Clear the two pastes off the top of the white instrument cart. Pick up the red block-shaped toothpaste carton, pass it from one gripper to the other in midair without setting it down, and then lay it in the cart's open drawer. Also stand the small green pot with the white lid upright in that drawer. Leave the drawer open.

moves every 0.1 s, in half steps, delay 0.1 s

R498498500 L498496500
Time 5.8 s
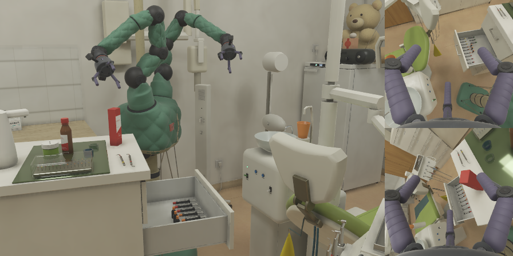C514 R410538623538547420408526471102e452463704 L552526710503551414414458472102e485460809

R498500500500496502500
R500502498501490506500
R503506493504482511500
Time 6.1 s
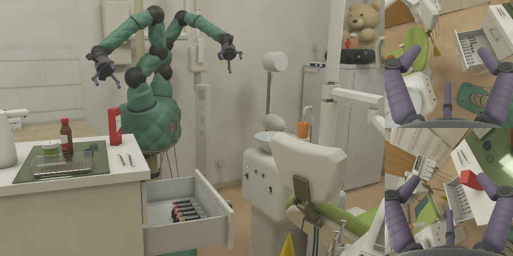C514 R410538623538547420408526471102e452463704 L552526710503551414414457472102e485460809

R504508489507472517500 L496498501
R508512486508464521500
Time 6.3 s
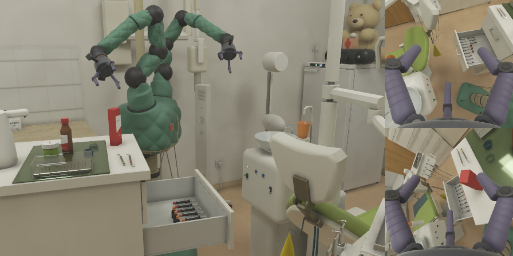C514 R410539622540549422408524468102e451463704 L553526710502551414414457472102e485460809

R507514484510458522500
R509516482511456524500
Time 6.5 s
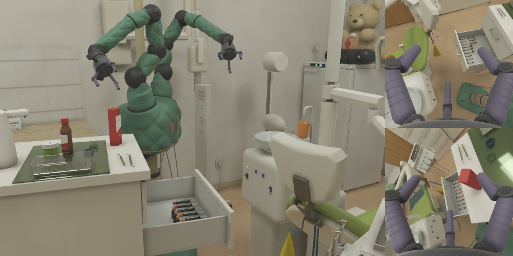C514 R411540621544553427411520460102e447462703 L552526710502551414414457472102e485460809

R508518480511454524500
R510518480508454523500
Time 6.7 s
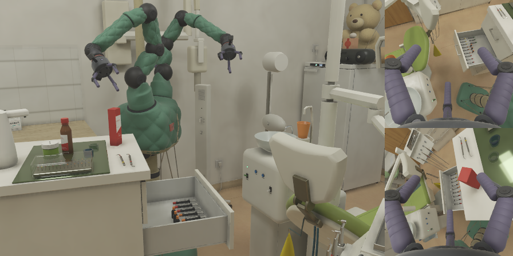C514 R412541620549558435415515450102e442461702 L552526710502551414414457472102e485460809

R510520480508454523500
R510520480506454521500
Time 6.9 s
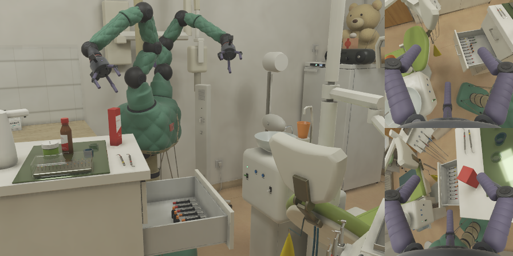C514 R413543618553563443421511439102e437459701 L552526710502551414414457472102e485460809

R512520477506452519500
R512522475505452517500
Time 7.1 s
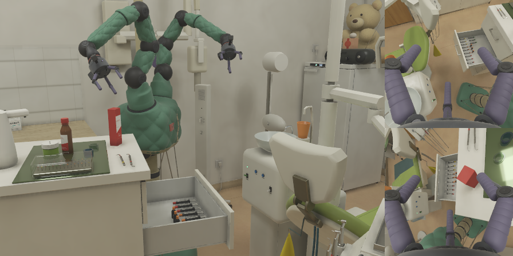C514 R414545616556568452429508430102e432459699 L552526710502551414414457472102e485460809

R513522471503450518500
R514526469501450516500
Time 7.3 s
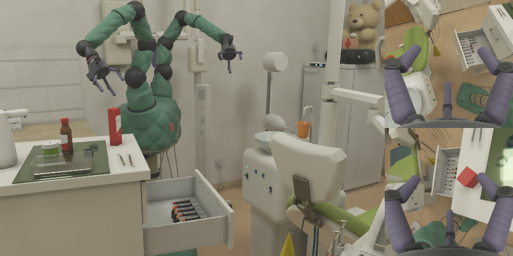C514 R415547614558571460439506421102e428459695 L552526710502551414414457472102e485460809

R516526464498452513500
R514526467498458509500
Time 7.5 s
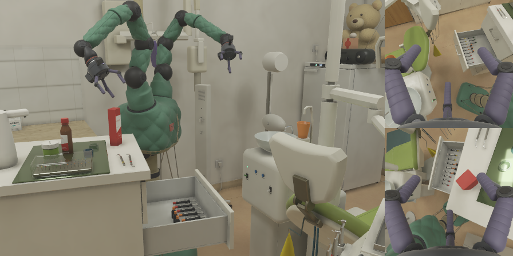C514 R416549611559574469450504413102e423459691 L552526710502551414414457472102e485460809

R513522473495466507500
R509514482494476503500
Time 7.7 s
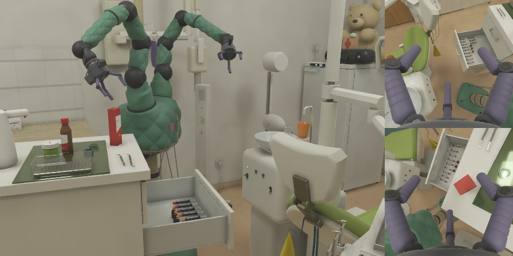C514 R418551608561576477462503408102e419460687 L552526710502551414414457472102e485460809

hold
hold
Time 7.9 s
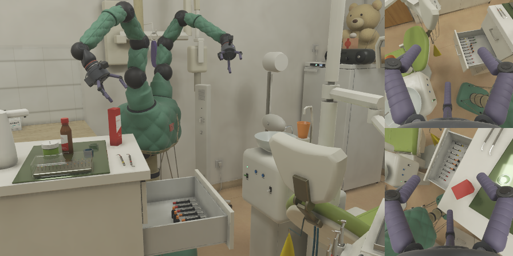C514 R419553606561577481469501405102e417461684 L552526710503551414414457472102e485460809

hold
R498498502500500500500
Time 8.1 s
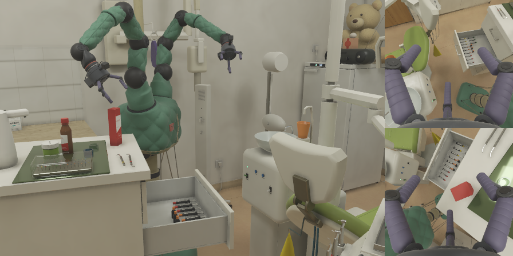C514 R419553606562577482471500404102e417461683 L552526710503551414414457472102e485460809

hold
hold
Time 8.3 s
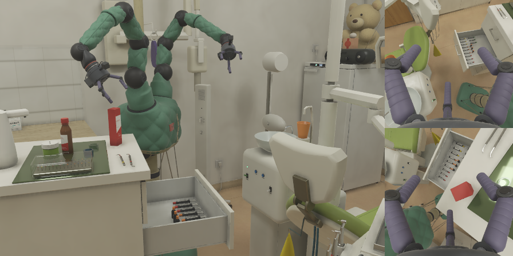C514 R419554606562576482471500404102e416461683 L552526710503551414414457472102e485460809

R498504502
R498516502
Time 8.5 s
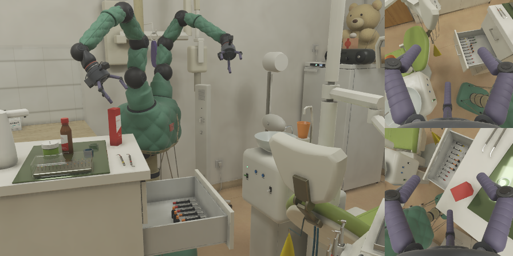C514 R419554606562577482471500404102e416461682 L552526710503551414414458472102e485460809

R498538502
R498564502
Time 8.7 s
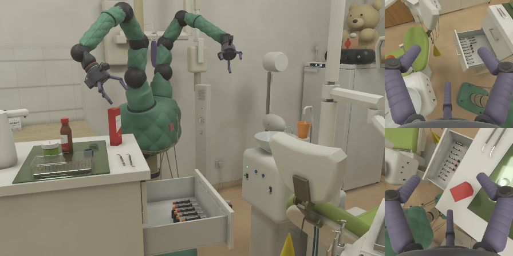C514 R419555606562577482471500404102e416462682 L552526710503551414414457472102e485460809

R500582502
R500594502
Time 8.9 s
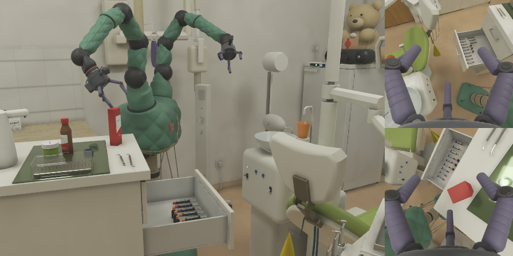C514 R419561606562577482472500404102e415463680 L552526710503551414414457472102e485460809

R500590502
R499582504
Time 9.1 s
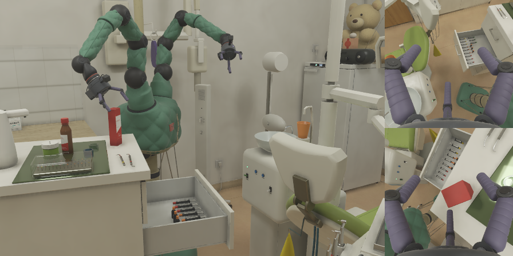C514 R419568606562576482472500404102e413465677 L552526710503551414414458472102e485460809

R498564502
R497546505
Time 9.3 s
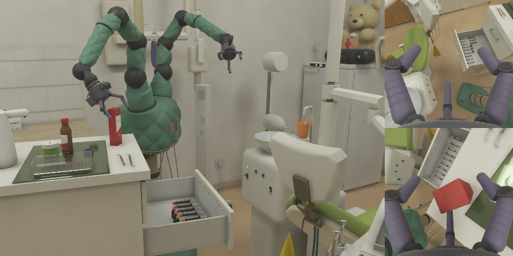C514 R419575606562576482472501404102e412468673 L552526710503551414414458472102e485460809

R498528502
hold
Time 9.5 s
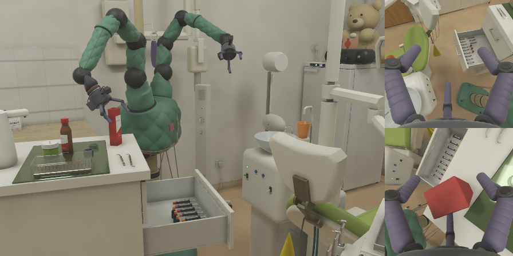C514 R419579605562576482472500404102e410470671 L552526710503551414414458472102e485460809

hold
R499498504500500500460
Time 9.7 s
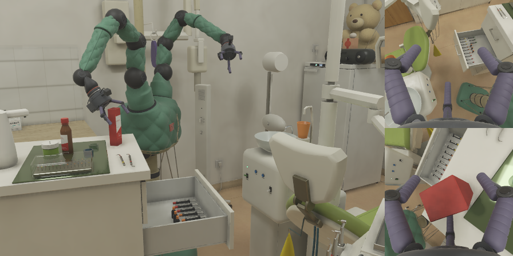C514 R419580605562576482471500404102e410470670 L552526710503551414414458472102e485460809

hold
hold
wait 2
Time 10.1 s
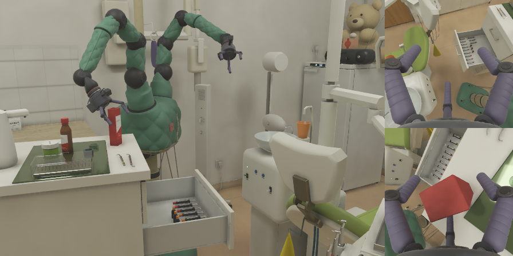C514 R419580606562577482472500404102e410470670 L552526710503551414414458472102e485460809

hold
hold
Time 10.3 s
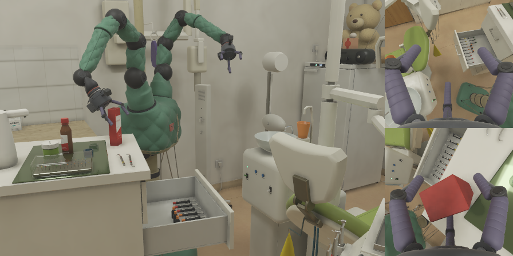C514 R419580606562577482471500404085e410470670 L552526710503551414414458472102e485460809

hold
hold
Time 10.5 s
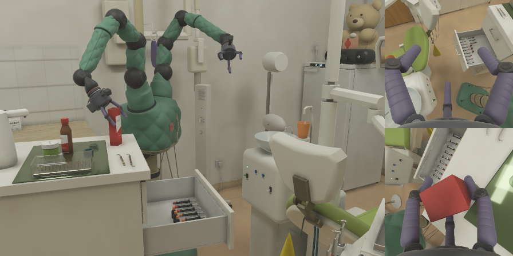C514 R419580606562577482471500404064e410470670 L552526710503551414414458472102e485460809

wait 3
R496496503
R497494505
hold
hold
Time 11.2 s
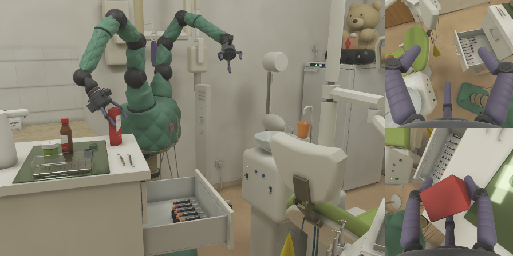C514 R419580606562577482471500404064e410470670 L552526710503551414414458472102e485460809

hold
R499484504498498500500 L494500499500504498482
R499472504496496501500 L489506494499506496500
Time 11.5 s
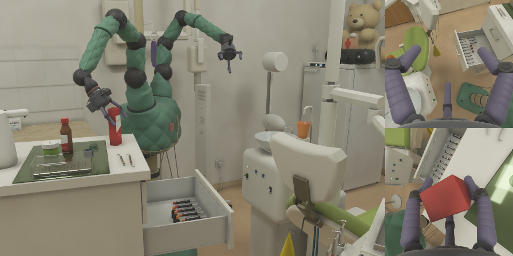C514 R419580606562577482471500404064e410470670 L552526710503551414414458472102e485460809

R503458506492486500500 L479514484500514492500
R508448509486478501500 L469522475500518488500
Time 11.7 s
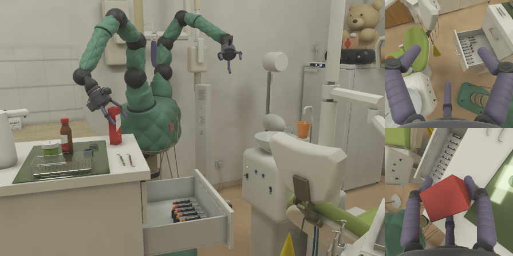C514 R419579606562577482472500404064e410470671 L552526709502551414413458473102e486460809

R515446513482468499500e514492528 L459528465501526484500
R520448519477460498500 L454534460501528482500
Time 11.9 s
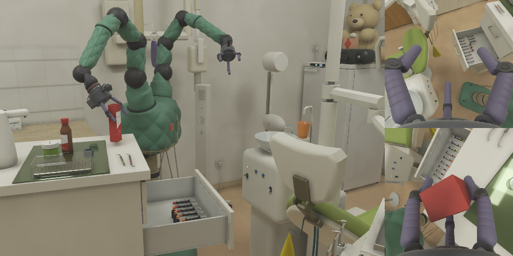C514 R420575606563576483477497403064e411468672 L550528708499551414411461477097e486460808

R527454525477456496500 L451536457501532482500
R532460528477454494500 L451536457499532482500
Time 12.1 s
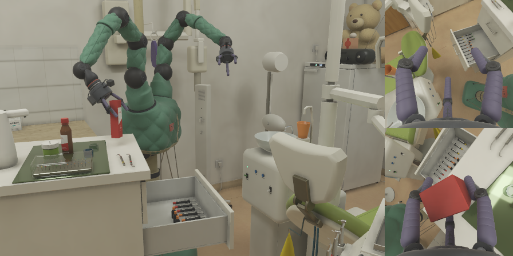C514 R421571607564575485487491401064e412468675 L546531704495552414408465484084e488461806

R534466530477454494500 L449536457499532482500
R537472532478452494500 L449538455499534484500
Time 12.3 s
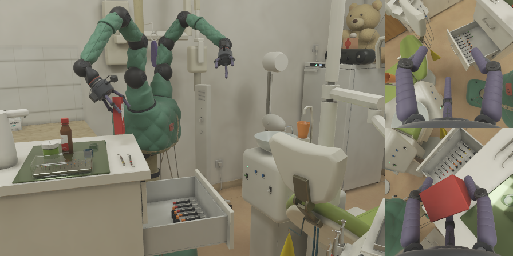C514 R424568609567574488499485401064e413467677 L542534700490552415405470492084e490461803

R539478535478452494500 L449536455497534484500
R539484535478452492500 L449538455497534484500
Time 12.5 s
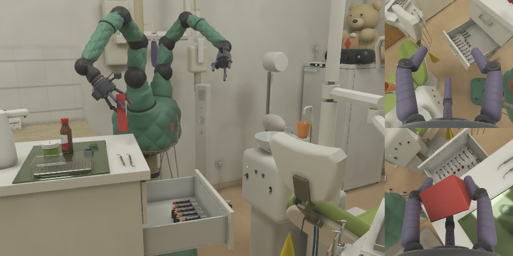C514 R427566612569572492512478403064e414467678 L539537697485552416403475501084e492462801

R540488537480454492500 L449536457497534484500
R540492537480454490500 L449536457495534485500
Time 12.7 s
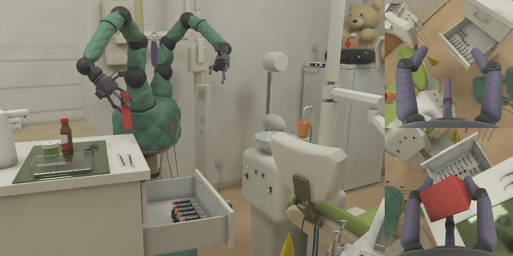C514 R430565614571571497524473407064e414467678 L535540693480553417403479511084e494464797

R540498537480454490500 L447536457495534487500
R540502537480452490500 L449536457495534487500
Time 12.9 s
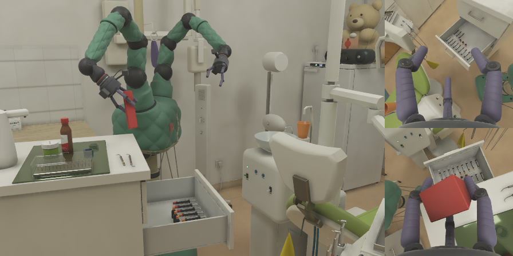C514 R434564617572569503535467412064e414467678 L531543689474553419403483520084e497465794

R537506536481452487500 L449536457493534487500
R537508536481452487500 L449536457493534487500
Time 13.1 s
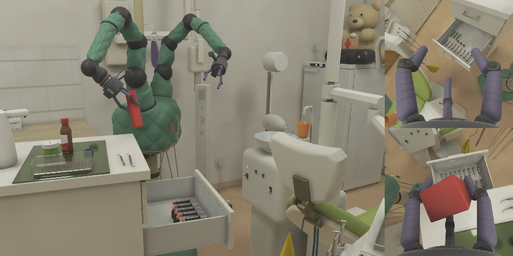C514 R437565619573567508545461420064e414468678 L527546685468553421405487529084e499467790

R535512534481454485500 L449536457493534487500
R533514534481454485500 L449536457491534487500
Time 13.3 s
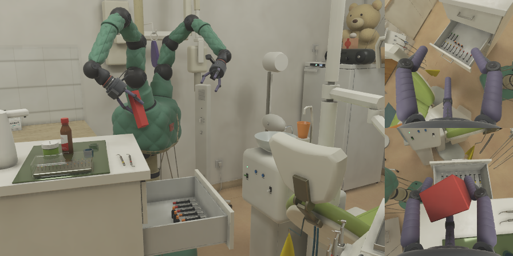C514 R440566622574565515554455428064e414468676 L523550681463553424408491538084e501468786

R533516534481454485500 L449536457491534487500
R533518534481454485500 L449536457492534489500
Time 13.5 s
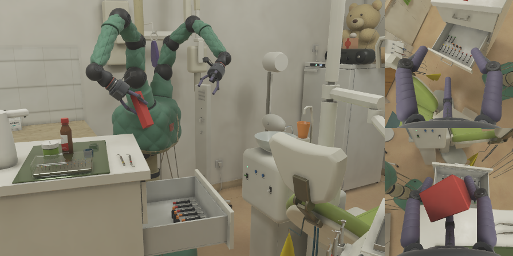C514 R443567624574564521561450438064e413470675 L519553678458553427412495547084e503470781

R531520533481454485500 L451534458490534490500
R530520531480456483500 L451534458490534490500
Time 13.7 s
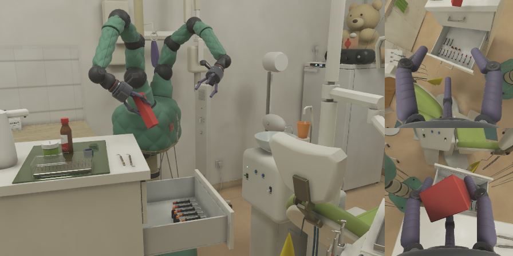C514 R446569627574562527566444449064e413471673 L515556674453553430417499555084e504473777

R528520531480456483500 L451534458490534490500
R528522531480456481500 L451534458488534488500
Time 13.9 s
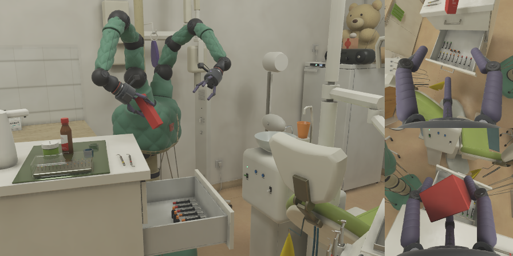C514 R448571629572561533569439461064e413472671 L511559670447552433422503563084e506475772

R526522530480456481500 L451536458488534488500
R526524528480456481500 L451534458488534490500
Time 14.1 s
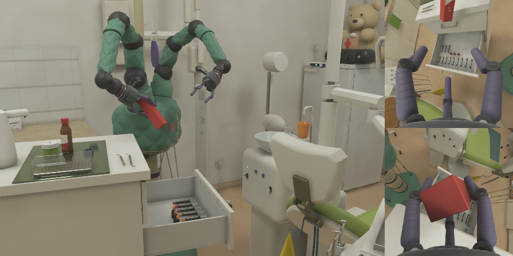C514 R451573631571559539570434473064e413474669 L507562667443552437429507570084e507478767

R526524528480456481500 L451534458486534490500
R526526528480456481500 L452534460486532490500
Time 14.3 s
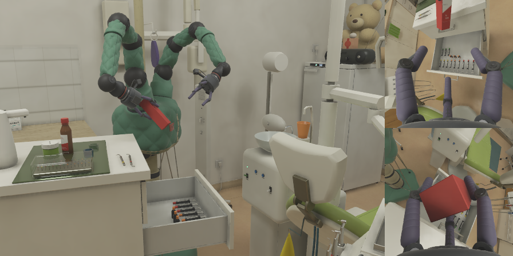C514 R453575633569558544569429485064e414476667 L503565663439552441436512576084e508481761

R524526528480456479500 L452534460486532489500
R523526526478458480500 L452532460484532489500
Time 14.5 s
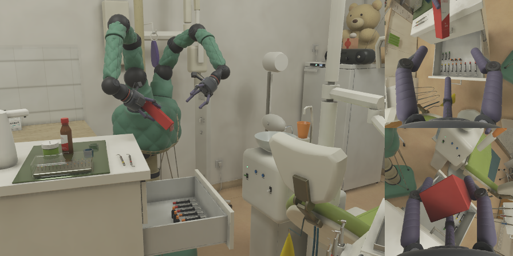C514 R455577635566557549567425498064e414477664 L500568659434551445444516581084e508484756

R521526526477458478500 L454532460484532489500
R521526524477460478500 L454532462484532491500
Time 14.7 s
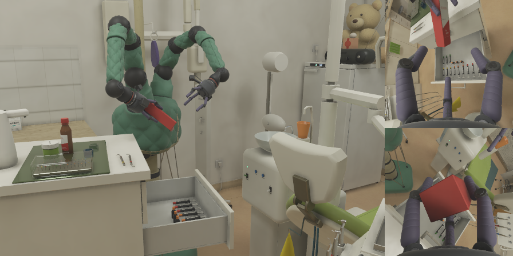C514 R457580637563556554562422510064e415479662 L496571656431552449452521585084e508487751

R521526524479460478500 L458530463484530491500
R521524522480462479500 L461526467484526493500
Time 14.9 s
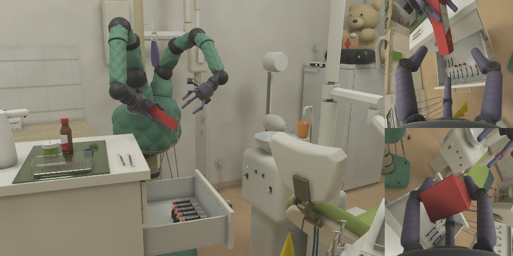C514 R459582639560556557555419522064e416481661 L492574653428551453461526588084e507490746

R516522519482468483500 L469520475486520492500
R511516516485476487500 L477514484491514496500
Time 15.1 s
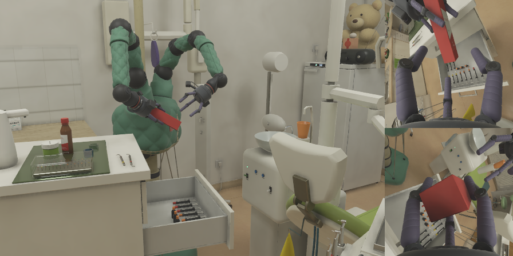C514 R461584640556556561548418532064e417482659 L489576650426551457468531590084e507493742

R506508511490484492500 L484506493495508497500
L491502498498504498500
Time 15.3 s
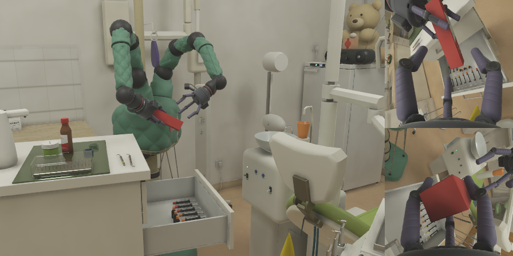C514 R462586642554557562541418539064e418484658 L487578648424551459473534590084e506495739

hold
hold
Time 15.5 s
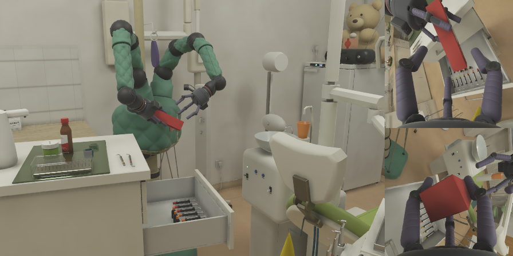C514 R463587642553557563539418542064e418484658 L486578647424551459475535590084e506496738

hold
hold
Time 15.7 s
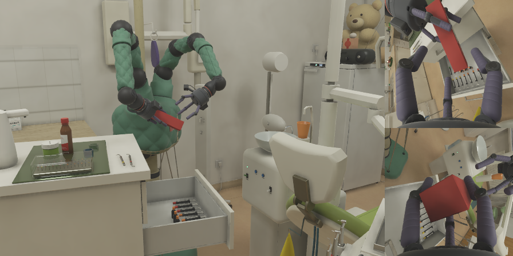C514 R463587642552557563538418542064e418484658 L486578647424551460475535590084e506496738

hold
L499496504
L499494506
L497492507
hold
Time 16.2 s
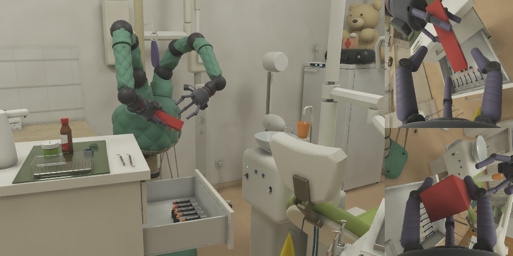C514 R463587642552557563538418542064e418484658 L486578647424551459475535590084e506496738

hold
hold
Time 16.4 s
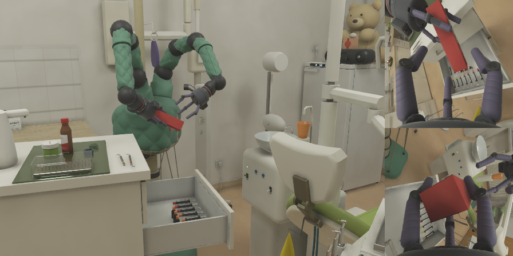C514 R463587642552557563539418542064e418484658 L486578647424551459475535590084e506495739

L491502498
L482510493
L466520484
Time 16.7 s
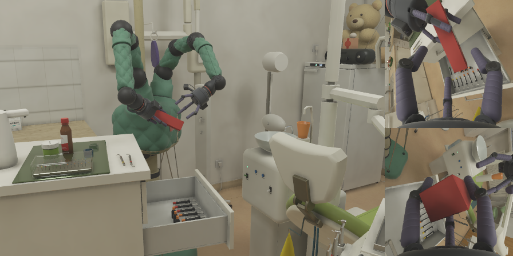C514 R463587642552557563539418542064e418484658 L486578647424551459475535590084e506495738

L453528479
L446532474
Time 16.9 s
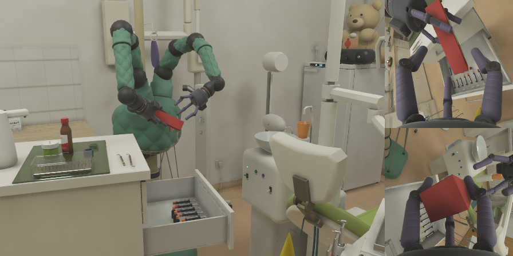C514 R463587642552557563539418542064e418484658 L484580646424551460475535590084e505496737

L448530475
L458526482
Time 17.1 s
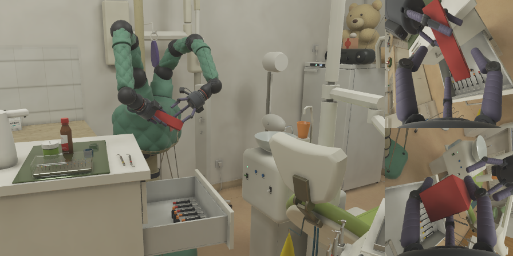C514 R463587642552557563539418542064e418484658 L480582644424551460475535590084e503498735

L471516487498500500500
L483508495
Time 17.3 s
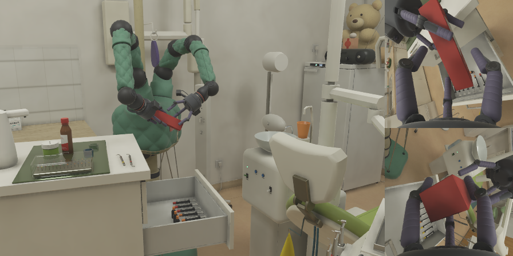C514 R463587642552557563539418542064e418484658 L476585642424551460475535591084e502499732

hold
hold
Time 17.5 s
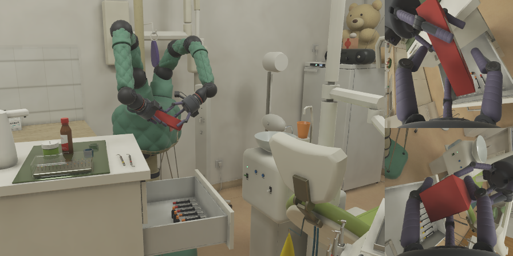C514 R463587642552557563539418542064e418484658 L475586641424551460475535590084e501500731

L498496502500500500465
L498496502
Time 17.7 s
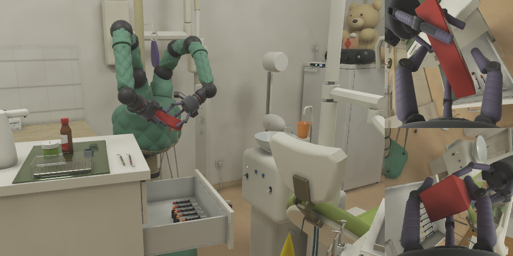C514 R463587642552557563539418542064e418484658 L474586641424551459475535590084e501500731

hold
hold
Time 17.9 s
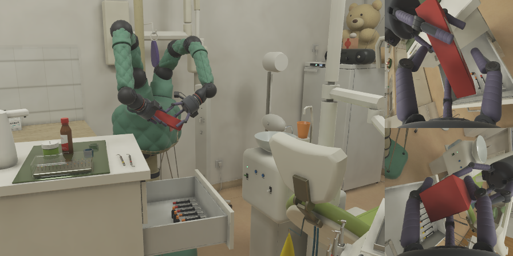C514 R463587642552557563539418542064e418484658 L474586641424551460475535590079e501500731

hold
hold
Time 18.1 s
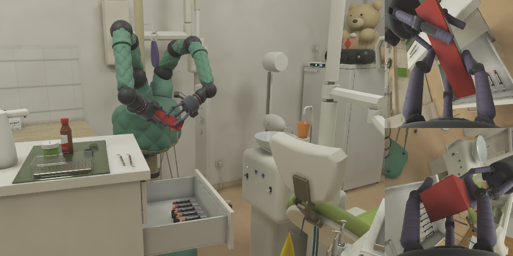C514 R463587642552557563539418542064e418484658 L474586641424551460475535590051e501500731

hold
hold
R499496504500500500523
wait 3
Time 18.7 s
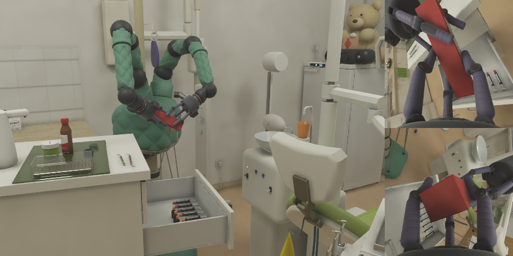C514 R463587642552557563539418542063e418484658 L474586641424551460475535590050e501500731

hold
hold
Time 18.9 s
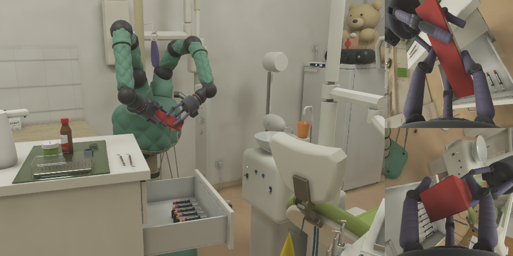C514 R463587642552557563539418542076e418484658 L474586641424551460475535590050e501500731

hold
hold
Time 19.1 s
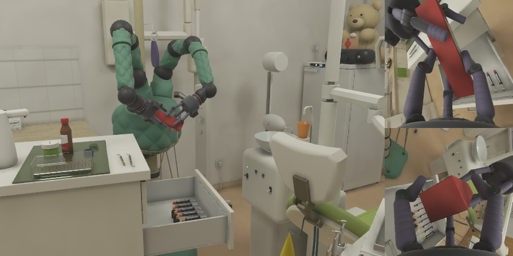C514 R463587642552557563539418542087e418484658 L474586641424551460475535590050e501500731

R493490495
R483480485
R467462464498498500500
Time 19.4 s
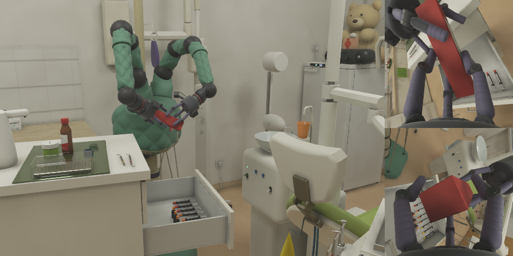C514 R463587642552557563539418542087e418484658 L474586641424551460475535590050e501500731

R448444441497496505500e491494496
R434430421494490509500 L500504502502498500500
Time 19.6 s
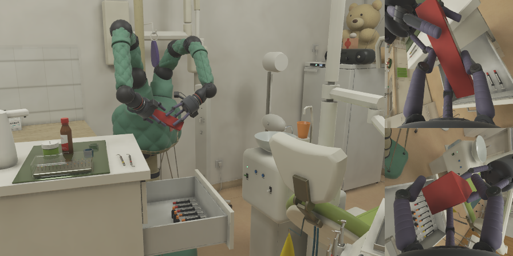C514 R461585640552557563539418542087e418483658 L474586641424551460475535590050e501500731

R427424408489484516500 L504518497508496498500
R426426400484478523500 L509542492516490497500
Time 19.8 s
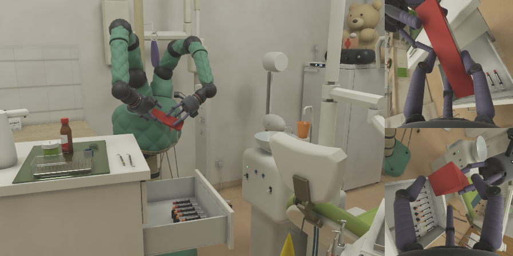C514 R456580634550559563539419544087e417482658 L474586641424551460475535590050e501500731

R429430396481472528500 L515570483524484495500
R432436389477468531500 L518596478531478494500
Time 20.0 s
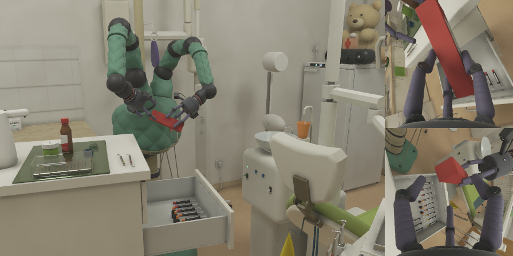C514 R450574626544564563541423549087e416481657 L475589640425553460474532591050e501502730

R437444384475466531500 L517612474535474493500
R441452375474466532491 L513620471537472491500
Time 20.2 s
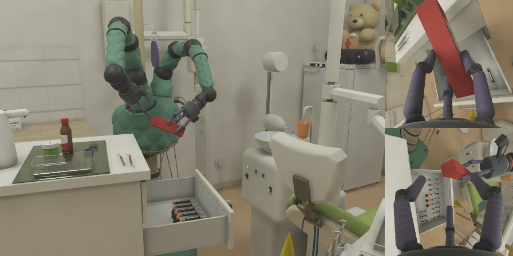C514 R445569617533570563543430557087e417480654 L476596638428557460469525592050e501506728

R444462370474466532500 L505626471535470489500
R447472364473466530500 L496628468534468487500
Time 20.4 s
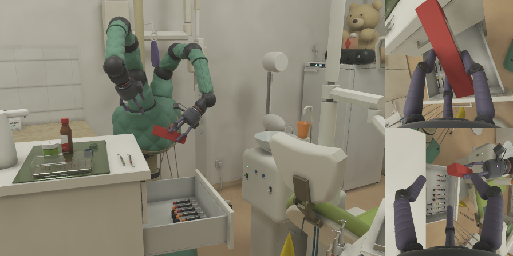C514 R440565607521577560543437565087e418481650 L478606636432562462463516592050e501511724

R451486361471466528500 L490630467532466486500
R450498359469464528500 L481630467530464484500
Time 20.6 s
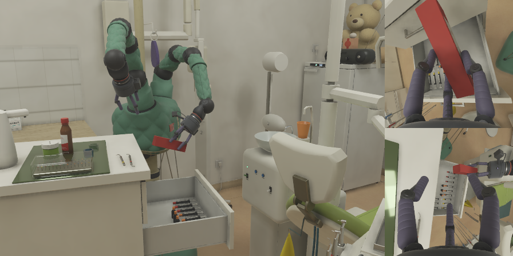C514 R435562596509582556541446573077e420483645 L478617633437568463456509589050e500517720

R450510359468464526500 L474630468526462485500
R443522362466464527500 L466628470524460485500
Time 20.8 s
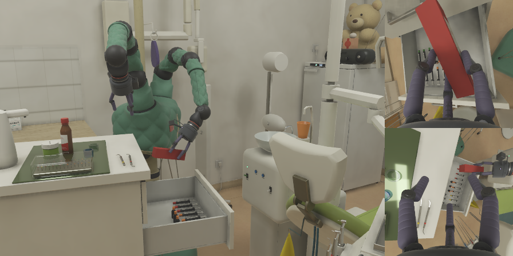C514 R432562585498587550538455581078e421487640 L477627630444574463448503585050e497523716

R434534368466466525500 L459626469519458484500
R420540379464466523500 L454624470517458484500
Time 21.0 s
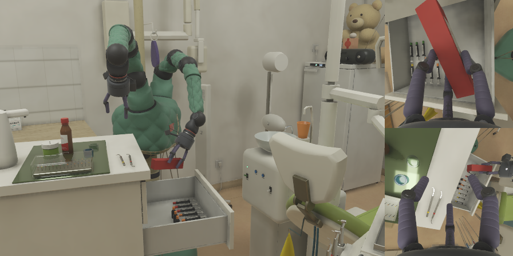C514 R427563573487590541532464588078e423491634 L474638627450579463439499580050e493529712

R403544390462466524500e496548470 L450622471515456485500
R387542410461468522500e482532491 L448618473511456486500
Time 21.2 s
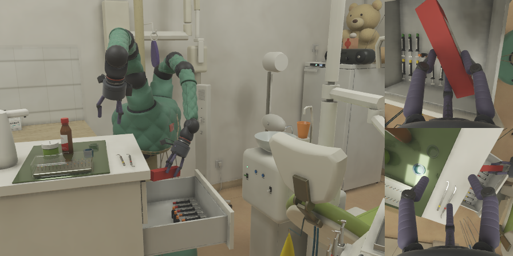C514 R422567563478592532526474593078e424495631 L471648624458583463431498572050e488535709

R372540429459468522500 L449616477510456488500
R360532448459468520500 L454614482506462491500
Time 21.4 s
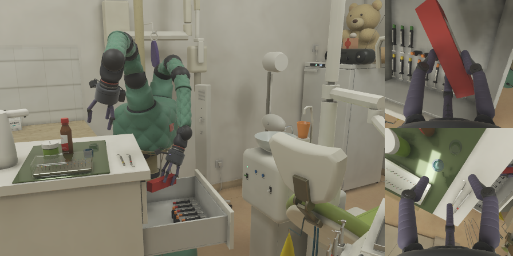C514 R413570555470593520519485597078e423498630 L467658622466586462422497563050e483542706

R354526463459470520500 L463612489503470493500
R351516476459470520500 L475602495
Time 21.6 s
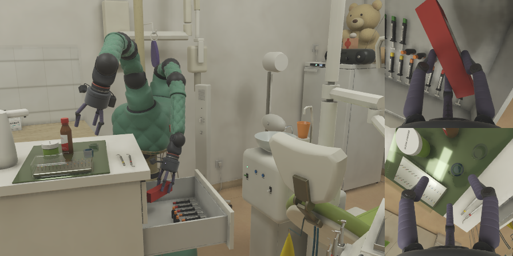C514 R402573550463593508512497599078e420498632 L463668620473588461416498554050e477549703

R351512488459472518500 L485588499
R367506495463476517500 L494566501498496498500
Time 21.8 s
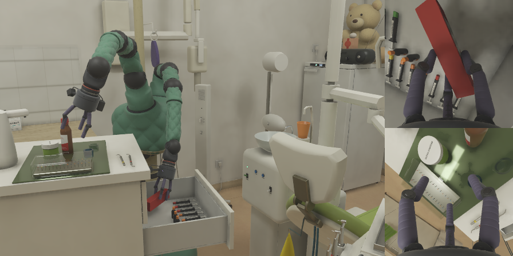C514 R391575547458591495504508600078e416495636 L461677619477589460412499548050e474558703

R393502502468482512500 L498544502
R427500504477488508500 L500524502
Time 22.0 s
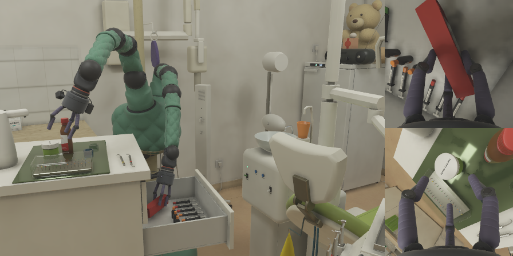C514 R379576546454587482497518598078e413493640 L460684619478589459412499547050e472565703

R458500504 L500510502
R482498503
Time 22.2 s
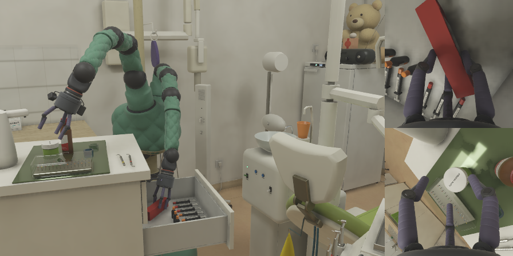C514 R372576546453584474492526596078e411491643 L460687619478589459412500547050e471568704

hold
hold
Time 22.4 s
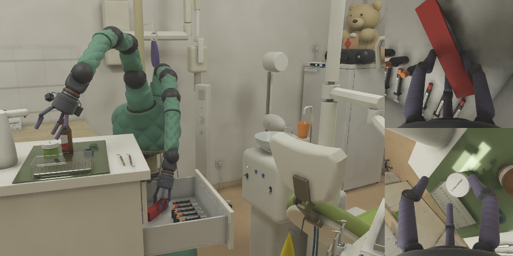C514 R370576546453583471491528596078e410491644 L460687618478588459412500547050e471569704

L499496504
hold
L499496504500500500521
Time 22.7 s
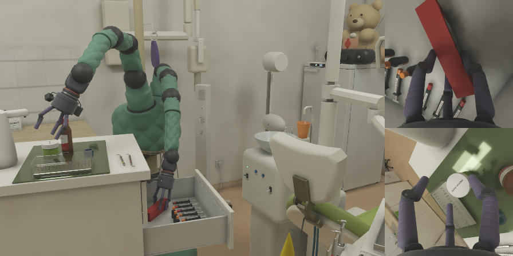C514 R370576546452583471491528596078e410491644 L460687618478588459412500547050e471569704

hold
hold
hold
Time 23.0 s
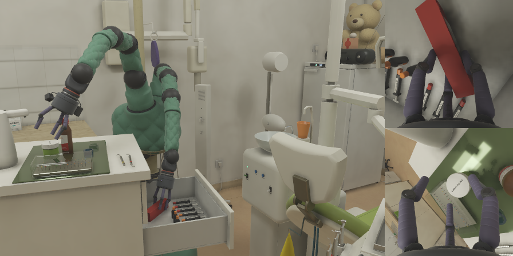C514 R370576546452583471491528596078e410491644 L460687618478588459412500547051e471569704

hold
hold
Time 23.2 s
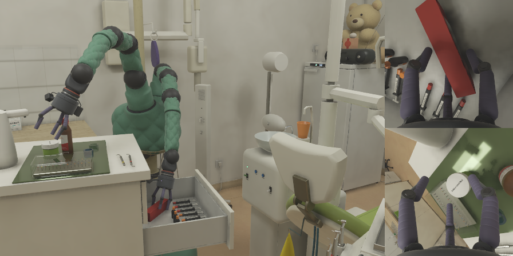C514 R370576546452583471491528596078e410491644 L460687619478588459412500547072e471569704

R496502503 L499490504
R496514503 L499478504
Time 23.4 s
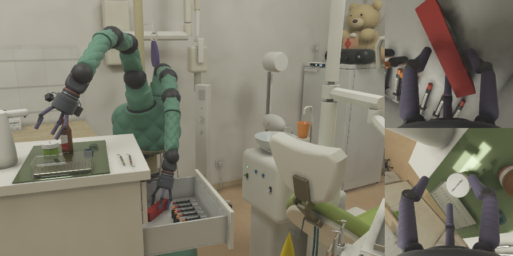C514 R370576546452583471491528596078e410491644 L460687619478588459412500547071e471569704

R492532502 L499458504498502500500
R491554498 L499438504496508503500
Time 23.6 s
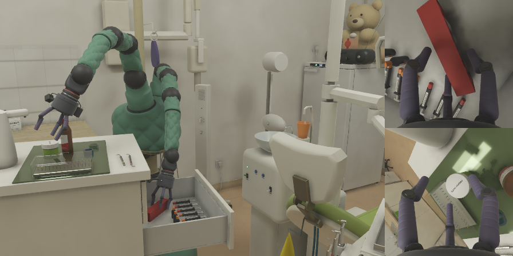C514 R370578546452583471491528596078e410491644 L460686619478588459412500547071e472568704

R489566496 L501418506493516503500
R489570496 L503406514487524509500
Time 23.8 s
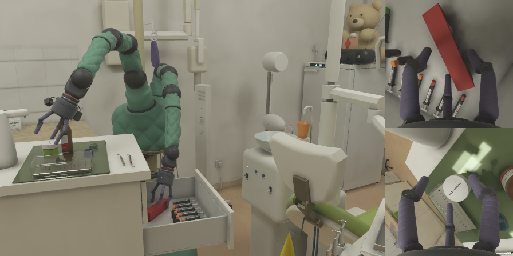C514 R369582545452583471491528596078e410493643 L460681619477588458413500548071e472564703

R489560498 L507396523484526511500
R492542500 L511388535482526514500
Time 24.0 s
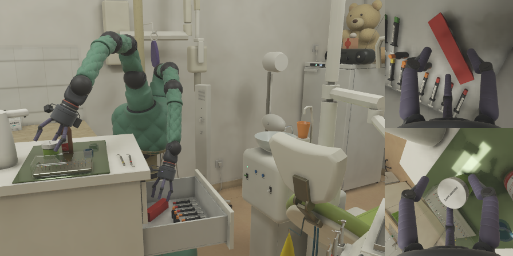C514 R368588545452583472491527596078e409497641 L460674619472586457416500554071e475558704

R494526503498500500482 L513386544482522514500
L515390554484514511500
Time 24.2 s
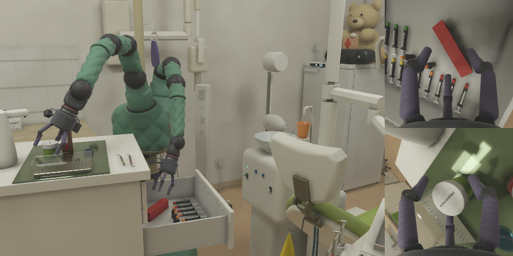C514 R368592544452583472491527596078e409499639 L462665622466583455420500560071e478551707

L515406554487506509500
R498498502500498500500 L511426549491500508500e518446550
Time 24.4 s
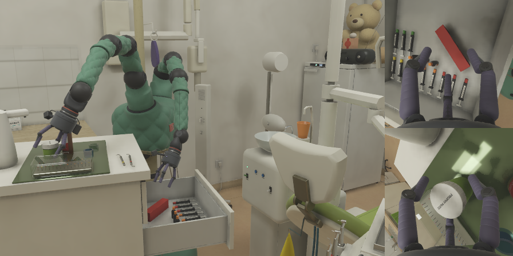C514 R368593544452583471491528596076e409500639 L463657626462579452422500563071e482543711

L507452535495498505500e509468535
Re501514496 L502474522e504486520
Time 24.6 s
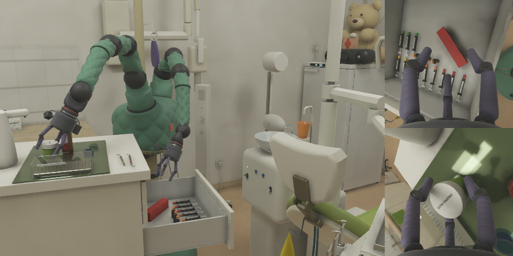C514 R368593545452583471490528596063e409500639 L464651629461577450422500562071e484537715

R498498502500500500500 Le502496502
R499498504500500500496
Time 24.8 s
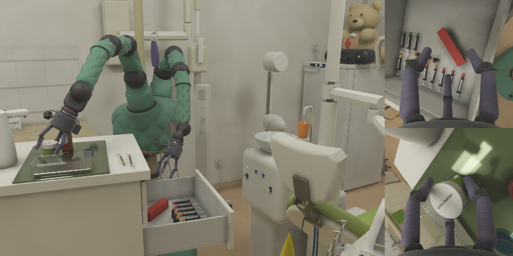C514 R367593544452583471490528596063e409500639 L464649631460577450422500562071e484535718

R499498504
hold
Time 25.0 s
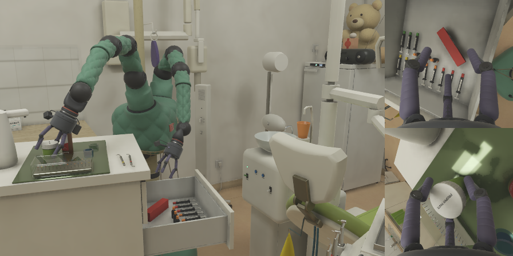C514 R367593544452583471490528595063e409501639 L464649631460577450422500562071e484535718

hold
R503484504
R509466504
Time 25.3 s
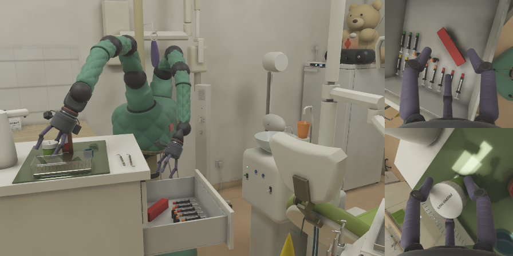C514 R367593544452583471490528595063e409501639 L464649631460577450422500562071e484535718

R530440506
R555418510
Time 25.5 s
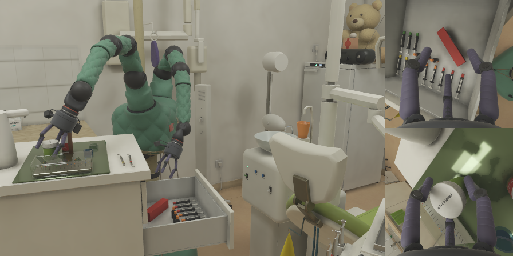C514 R368591544452583471490528596063e409500640 L464649631460577450422500562071e484535718

R587416516
R613422517
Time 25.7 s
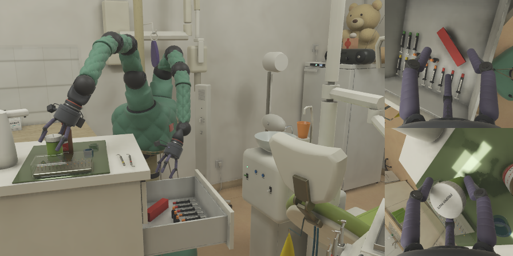C514 R373585545452583471490528595063e410497642 L464649631460577450422500562071e484535718

R630438520
R638452520 L498496502
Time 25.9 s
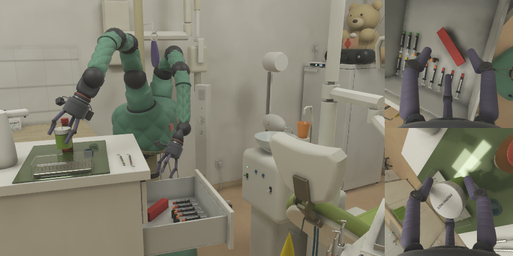C514 R382579546452583471490528595063e413493644 L464649631460577450422500562071e484535718

R643466521
R647476523
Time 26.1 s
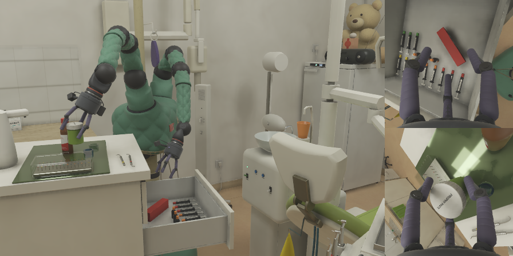C514 R394576548452583471490528596063e417490646 L464649631460577450422500562071e484535718

R649484524
R650492526
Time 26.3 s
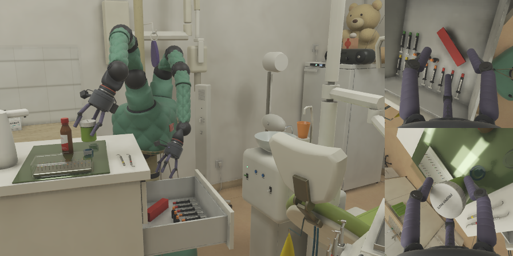C514 R405574549452583471490528596063e420489647 L464649631460577450422500562071e484535718

R648500526500502500500
R646508529500502502500e559528487
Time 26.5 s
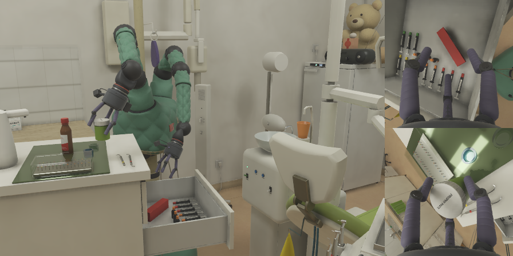C514 R417574551452583471490528596063e424489647 L464649631460577450422500562071e484535718

R644516529501504506500
R643524534500506512500
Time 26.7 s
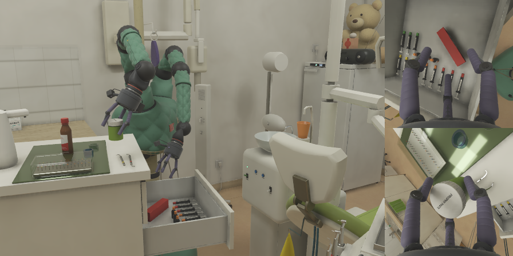C514 R429575553451583472491528596063e428490647 L464649631460577450422500562071e484535718

R637536537502510520500
R634546537503514526500
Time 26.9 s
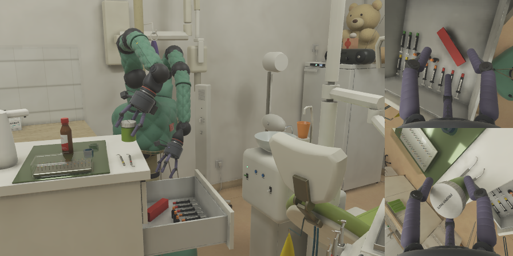C514 R441577555448581473491527596063e434493645 L464649631460577450422500562071e484535718

R626558539503516528500
R618572542503516528500
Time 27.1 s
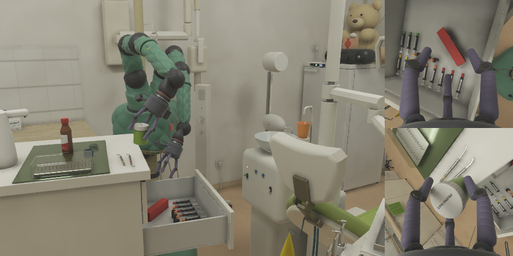C514 R451581558441577476494525597063e441498642 L464649631460577450422500562071e484535718

R605584547501514526500
R593596549501512524500
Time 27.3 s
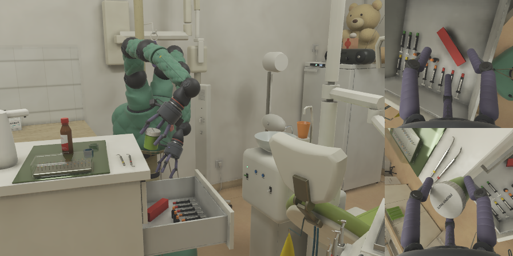C514 R461587560434573480496523597063e450506639 L464649631460577450422500562071e484535718

R577610550502510520500
R560620549501508514500
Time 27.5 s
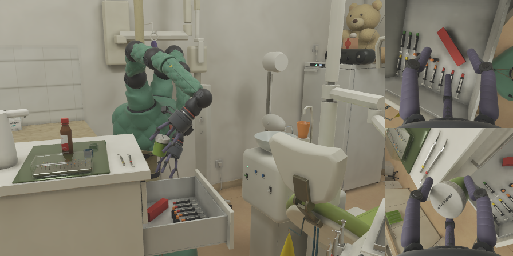C514 R469595564429568483498523597063e458515637 L464649631460577450422500562071e484535718

R540630547502506510500e555620498
R523636546501502504500
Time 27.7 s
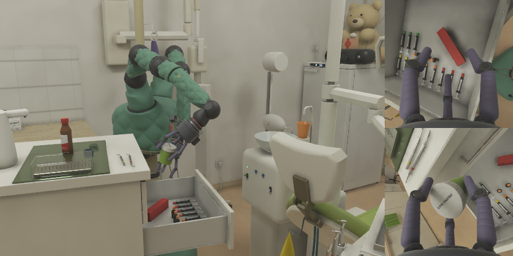C514 R474605568426565485499522598063e464524636 L464649631460577450422500562071e484535718

R507638546500498500500
R492640544499496494500
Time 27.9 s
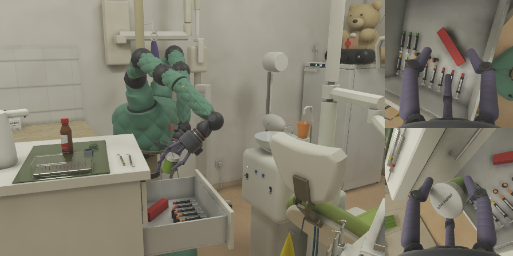C514 R476617571425564486500522598063e468533636 L464649631460577450422500562071e484535718

R477640541498494490500
R467640539497492484500
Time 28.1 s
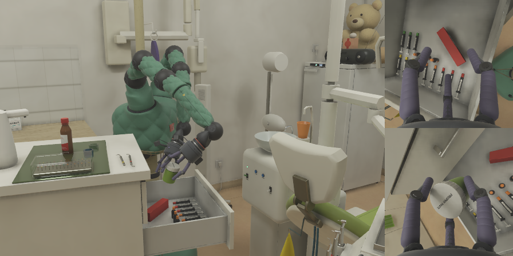C514 R475628574426565485499522598063e469539636 L464649631460577450422500562071e484535718

R456638535498488480500
R450636534497486476500e459540510
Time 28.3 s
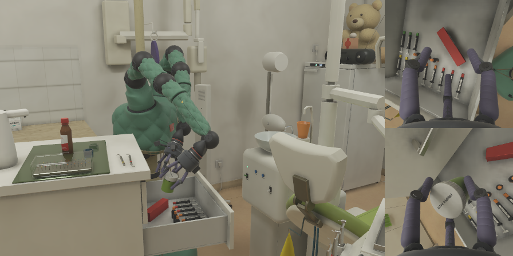C514 R472640577428568482498523597063e468543637 L464649631460577450422500562071e484535718

R445634531496482470500
R445632529496480468500
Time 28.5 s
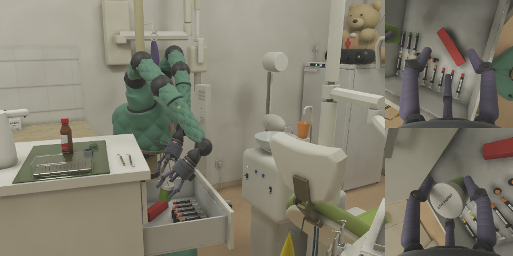C514 R468651579434572479495524597063e465546637 L464649631460577450422500562071e484535718

R450630524496480468500
R459624520496484470500
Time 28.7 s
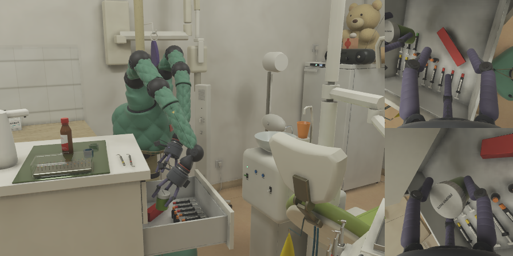C514 R464662581441577475492526596063e460548638 L464649631460577450422500562071e484535718

R472610514498488478500
R485590509
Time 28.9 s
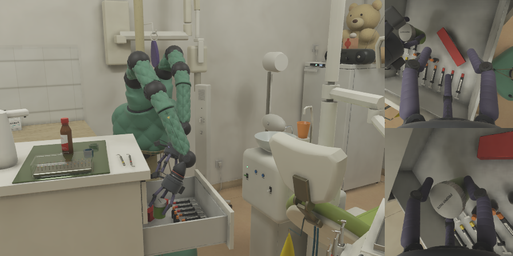C514 R461672582449581472490527596063e457552639 L464649631460577450422500562071e484535718

R493564505
R496540503
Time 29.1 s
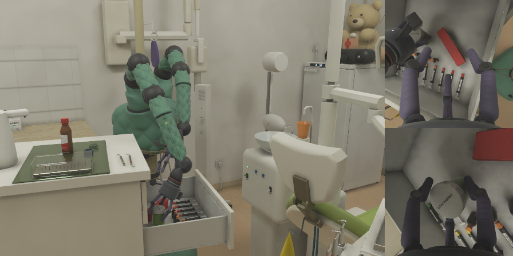C514 R460680583452583471489528595063e455557639 L464649631460577450422500562071e484535718

R499520504
hold
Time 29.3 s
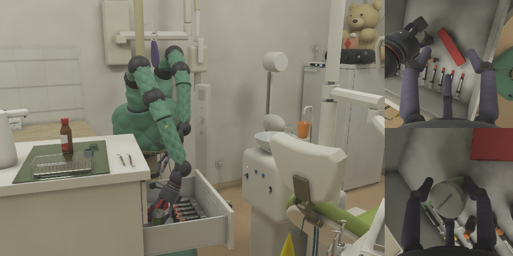C514 R459684583452583471489528595063e455560639 L464649631460577450422500562071e484535718

hold
R499498504
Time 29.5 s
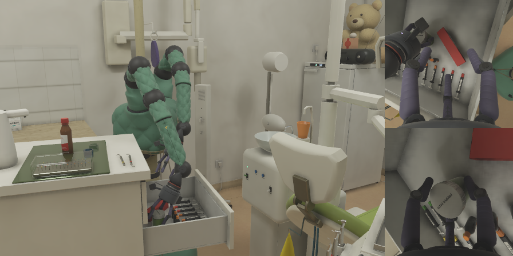C514 R460684583452583470489528595063e455562639 L464649631460577450422500562071e484535718

hold
hold
R498498502500500500518
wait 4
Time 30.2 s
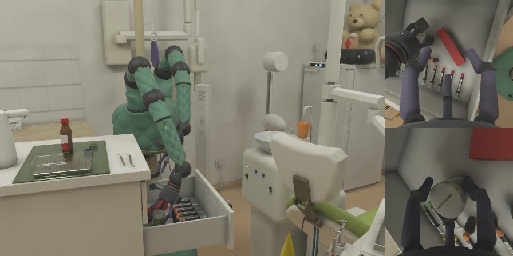C514 R460684583453583470489528595063e455562639 L464649631460577450422500562071e484535718

hold
hold
hold
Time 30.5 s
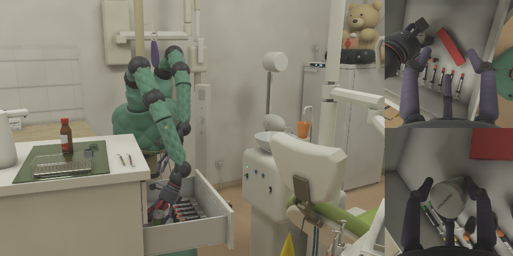C514 R460684583453583470489528595064e455562639 L464649631460577450422500562071e484535718

R498496502
hold
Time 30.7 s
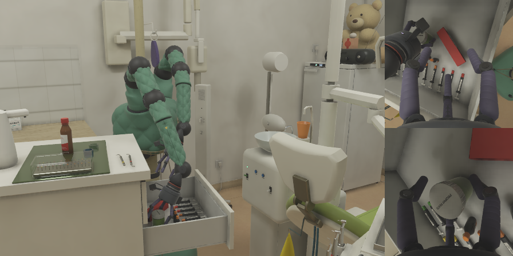C514 R460685583453583470489528595081e455562639 L464649631460577450422500562071e484535718

R501488504
R505476507
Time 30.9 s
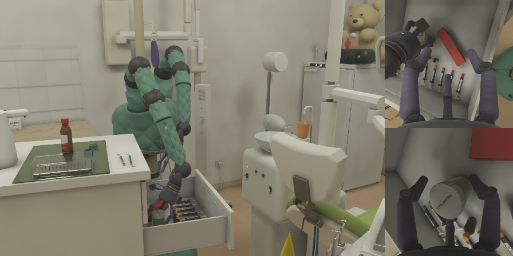C514 R459684583452583470489528595081e455562639 L464649631460577450422500562071e484535718

R512452512500498500500
R521426516
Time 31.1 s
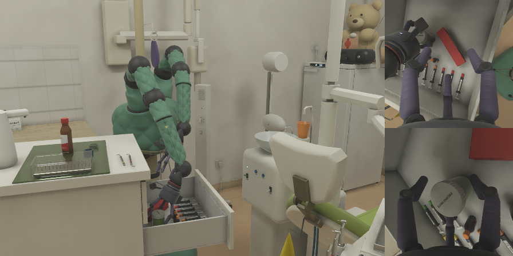C514 R460683583453583470489528595081e455561639 L464649631460577450422500562071e484535718

R528400519496494503500
R535384522495490505500e509416525
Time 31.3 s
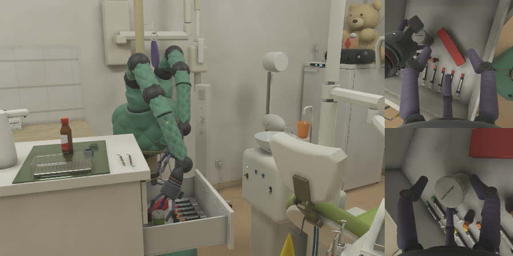C514 R462677584453583470488528595081e455556639 L464649631460577450422500562071e484535718

R541374521493484507500
R548368515492478510500
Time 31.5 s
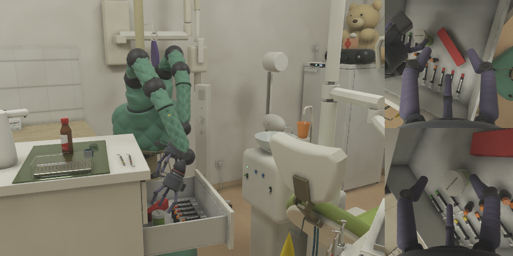C514 R465668586453582467485530594081e456549641 L464649631460577450422500562071e484535718

R550366507492474510500
R553368498494472509500
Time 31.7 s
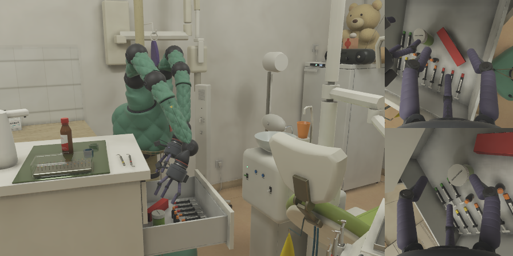C514 R469658587453580462478531592081e456541644 L464649631460577450422500562071e484535718

R545382491497474507500
R535404491499480506500
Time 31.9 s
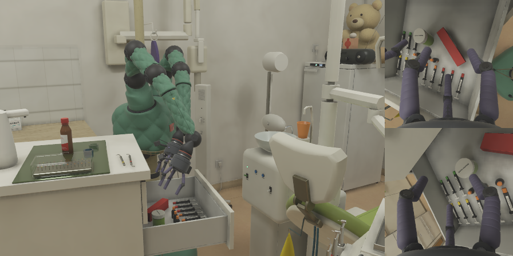C514 R473647586455578457470532590081e457534646 L464649631460577450422500562071e484535718

R523434492499486504500
R511462496
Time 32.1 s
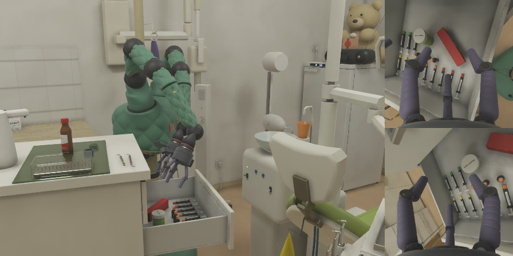C514 R476640585456577454465532588081e457527648 L464649631460577450422500562071e484535718

hold
hold
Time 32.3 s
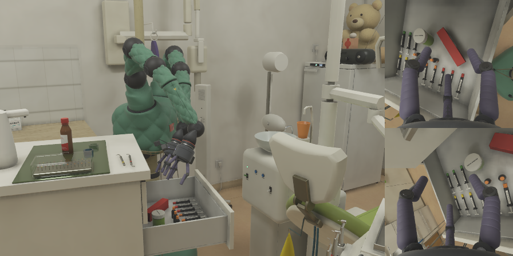C514 R477638585456577453463532587081e457525648 L464649631460577450422500562071e484535718

hold
hold
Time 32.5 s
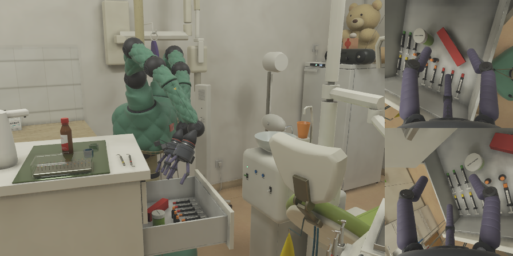C514 R477637585456577453462532587081e457525648 L464649631460577450422500562071e484535718

hold
hold
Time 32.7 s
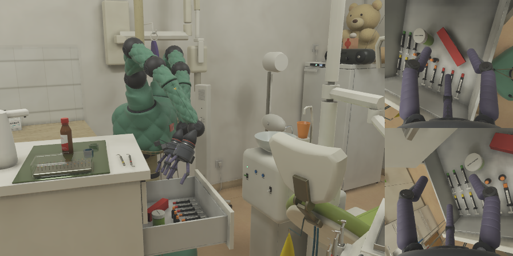C514 R477637585456577453462532587081e457525648 L464649631460577450422500562071e484535718

hold
hold
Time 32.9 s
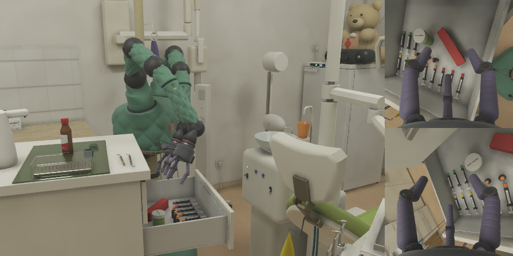C514 R477637585456577453462532587081e457525648 L464649631460577450422500562071e484535718

hold
hold
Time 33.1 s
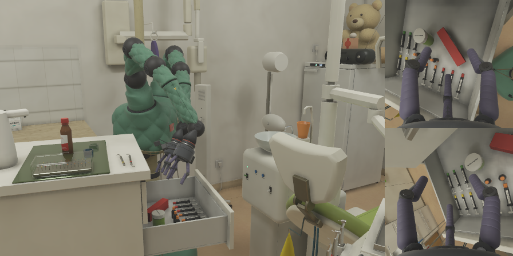C514 R477637585456577453462532587081e457525648 L464649631460577450422500562071e484535718

done
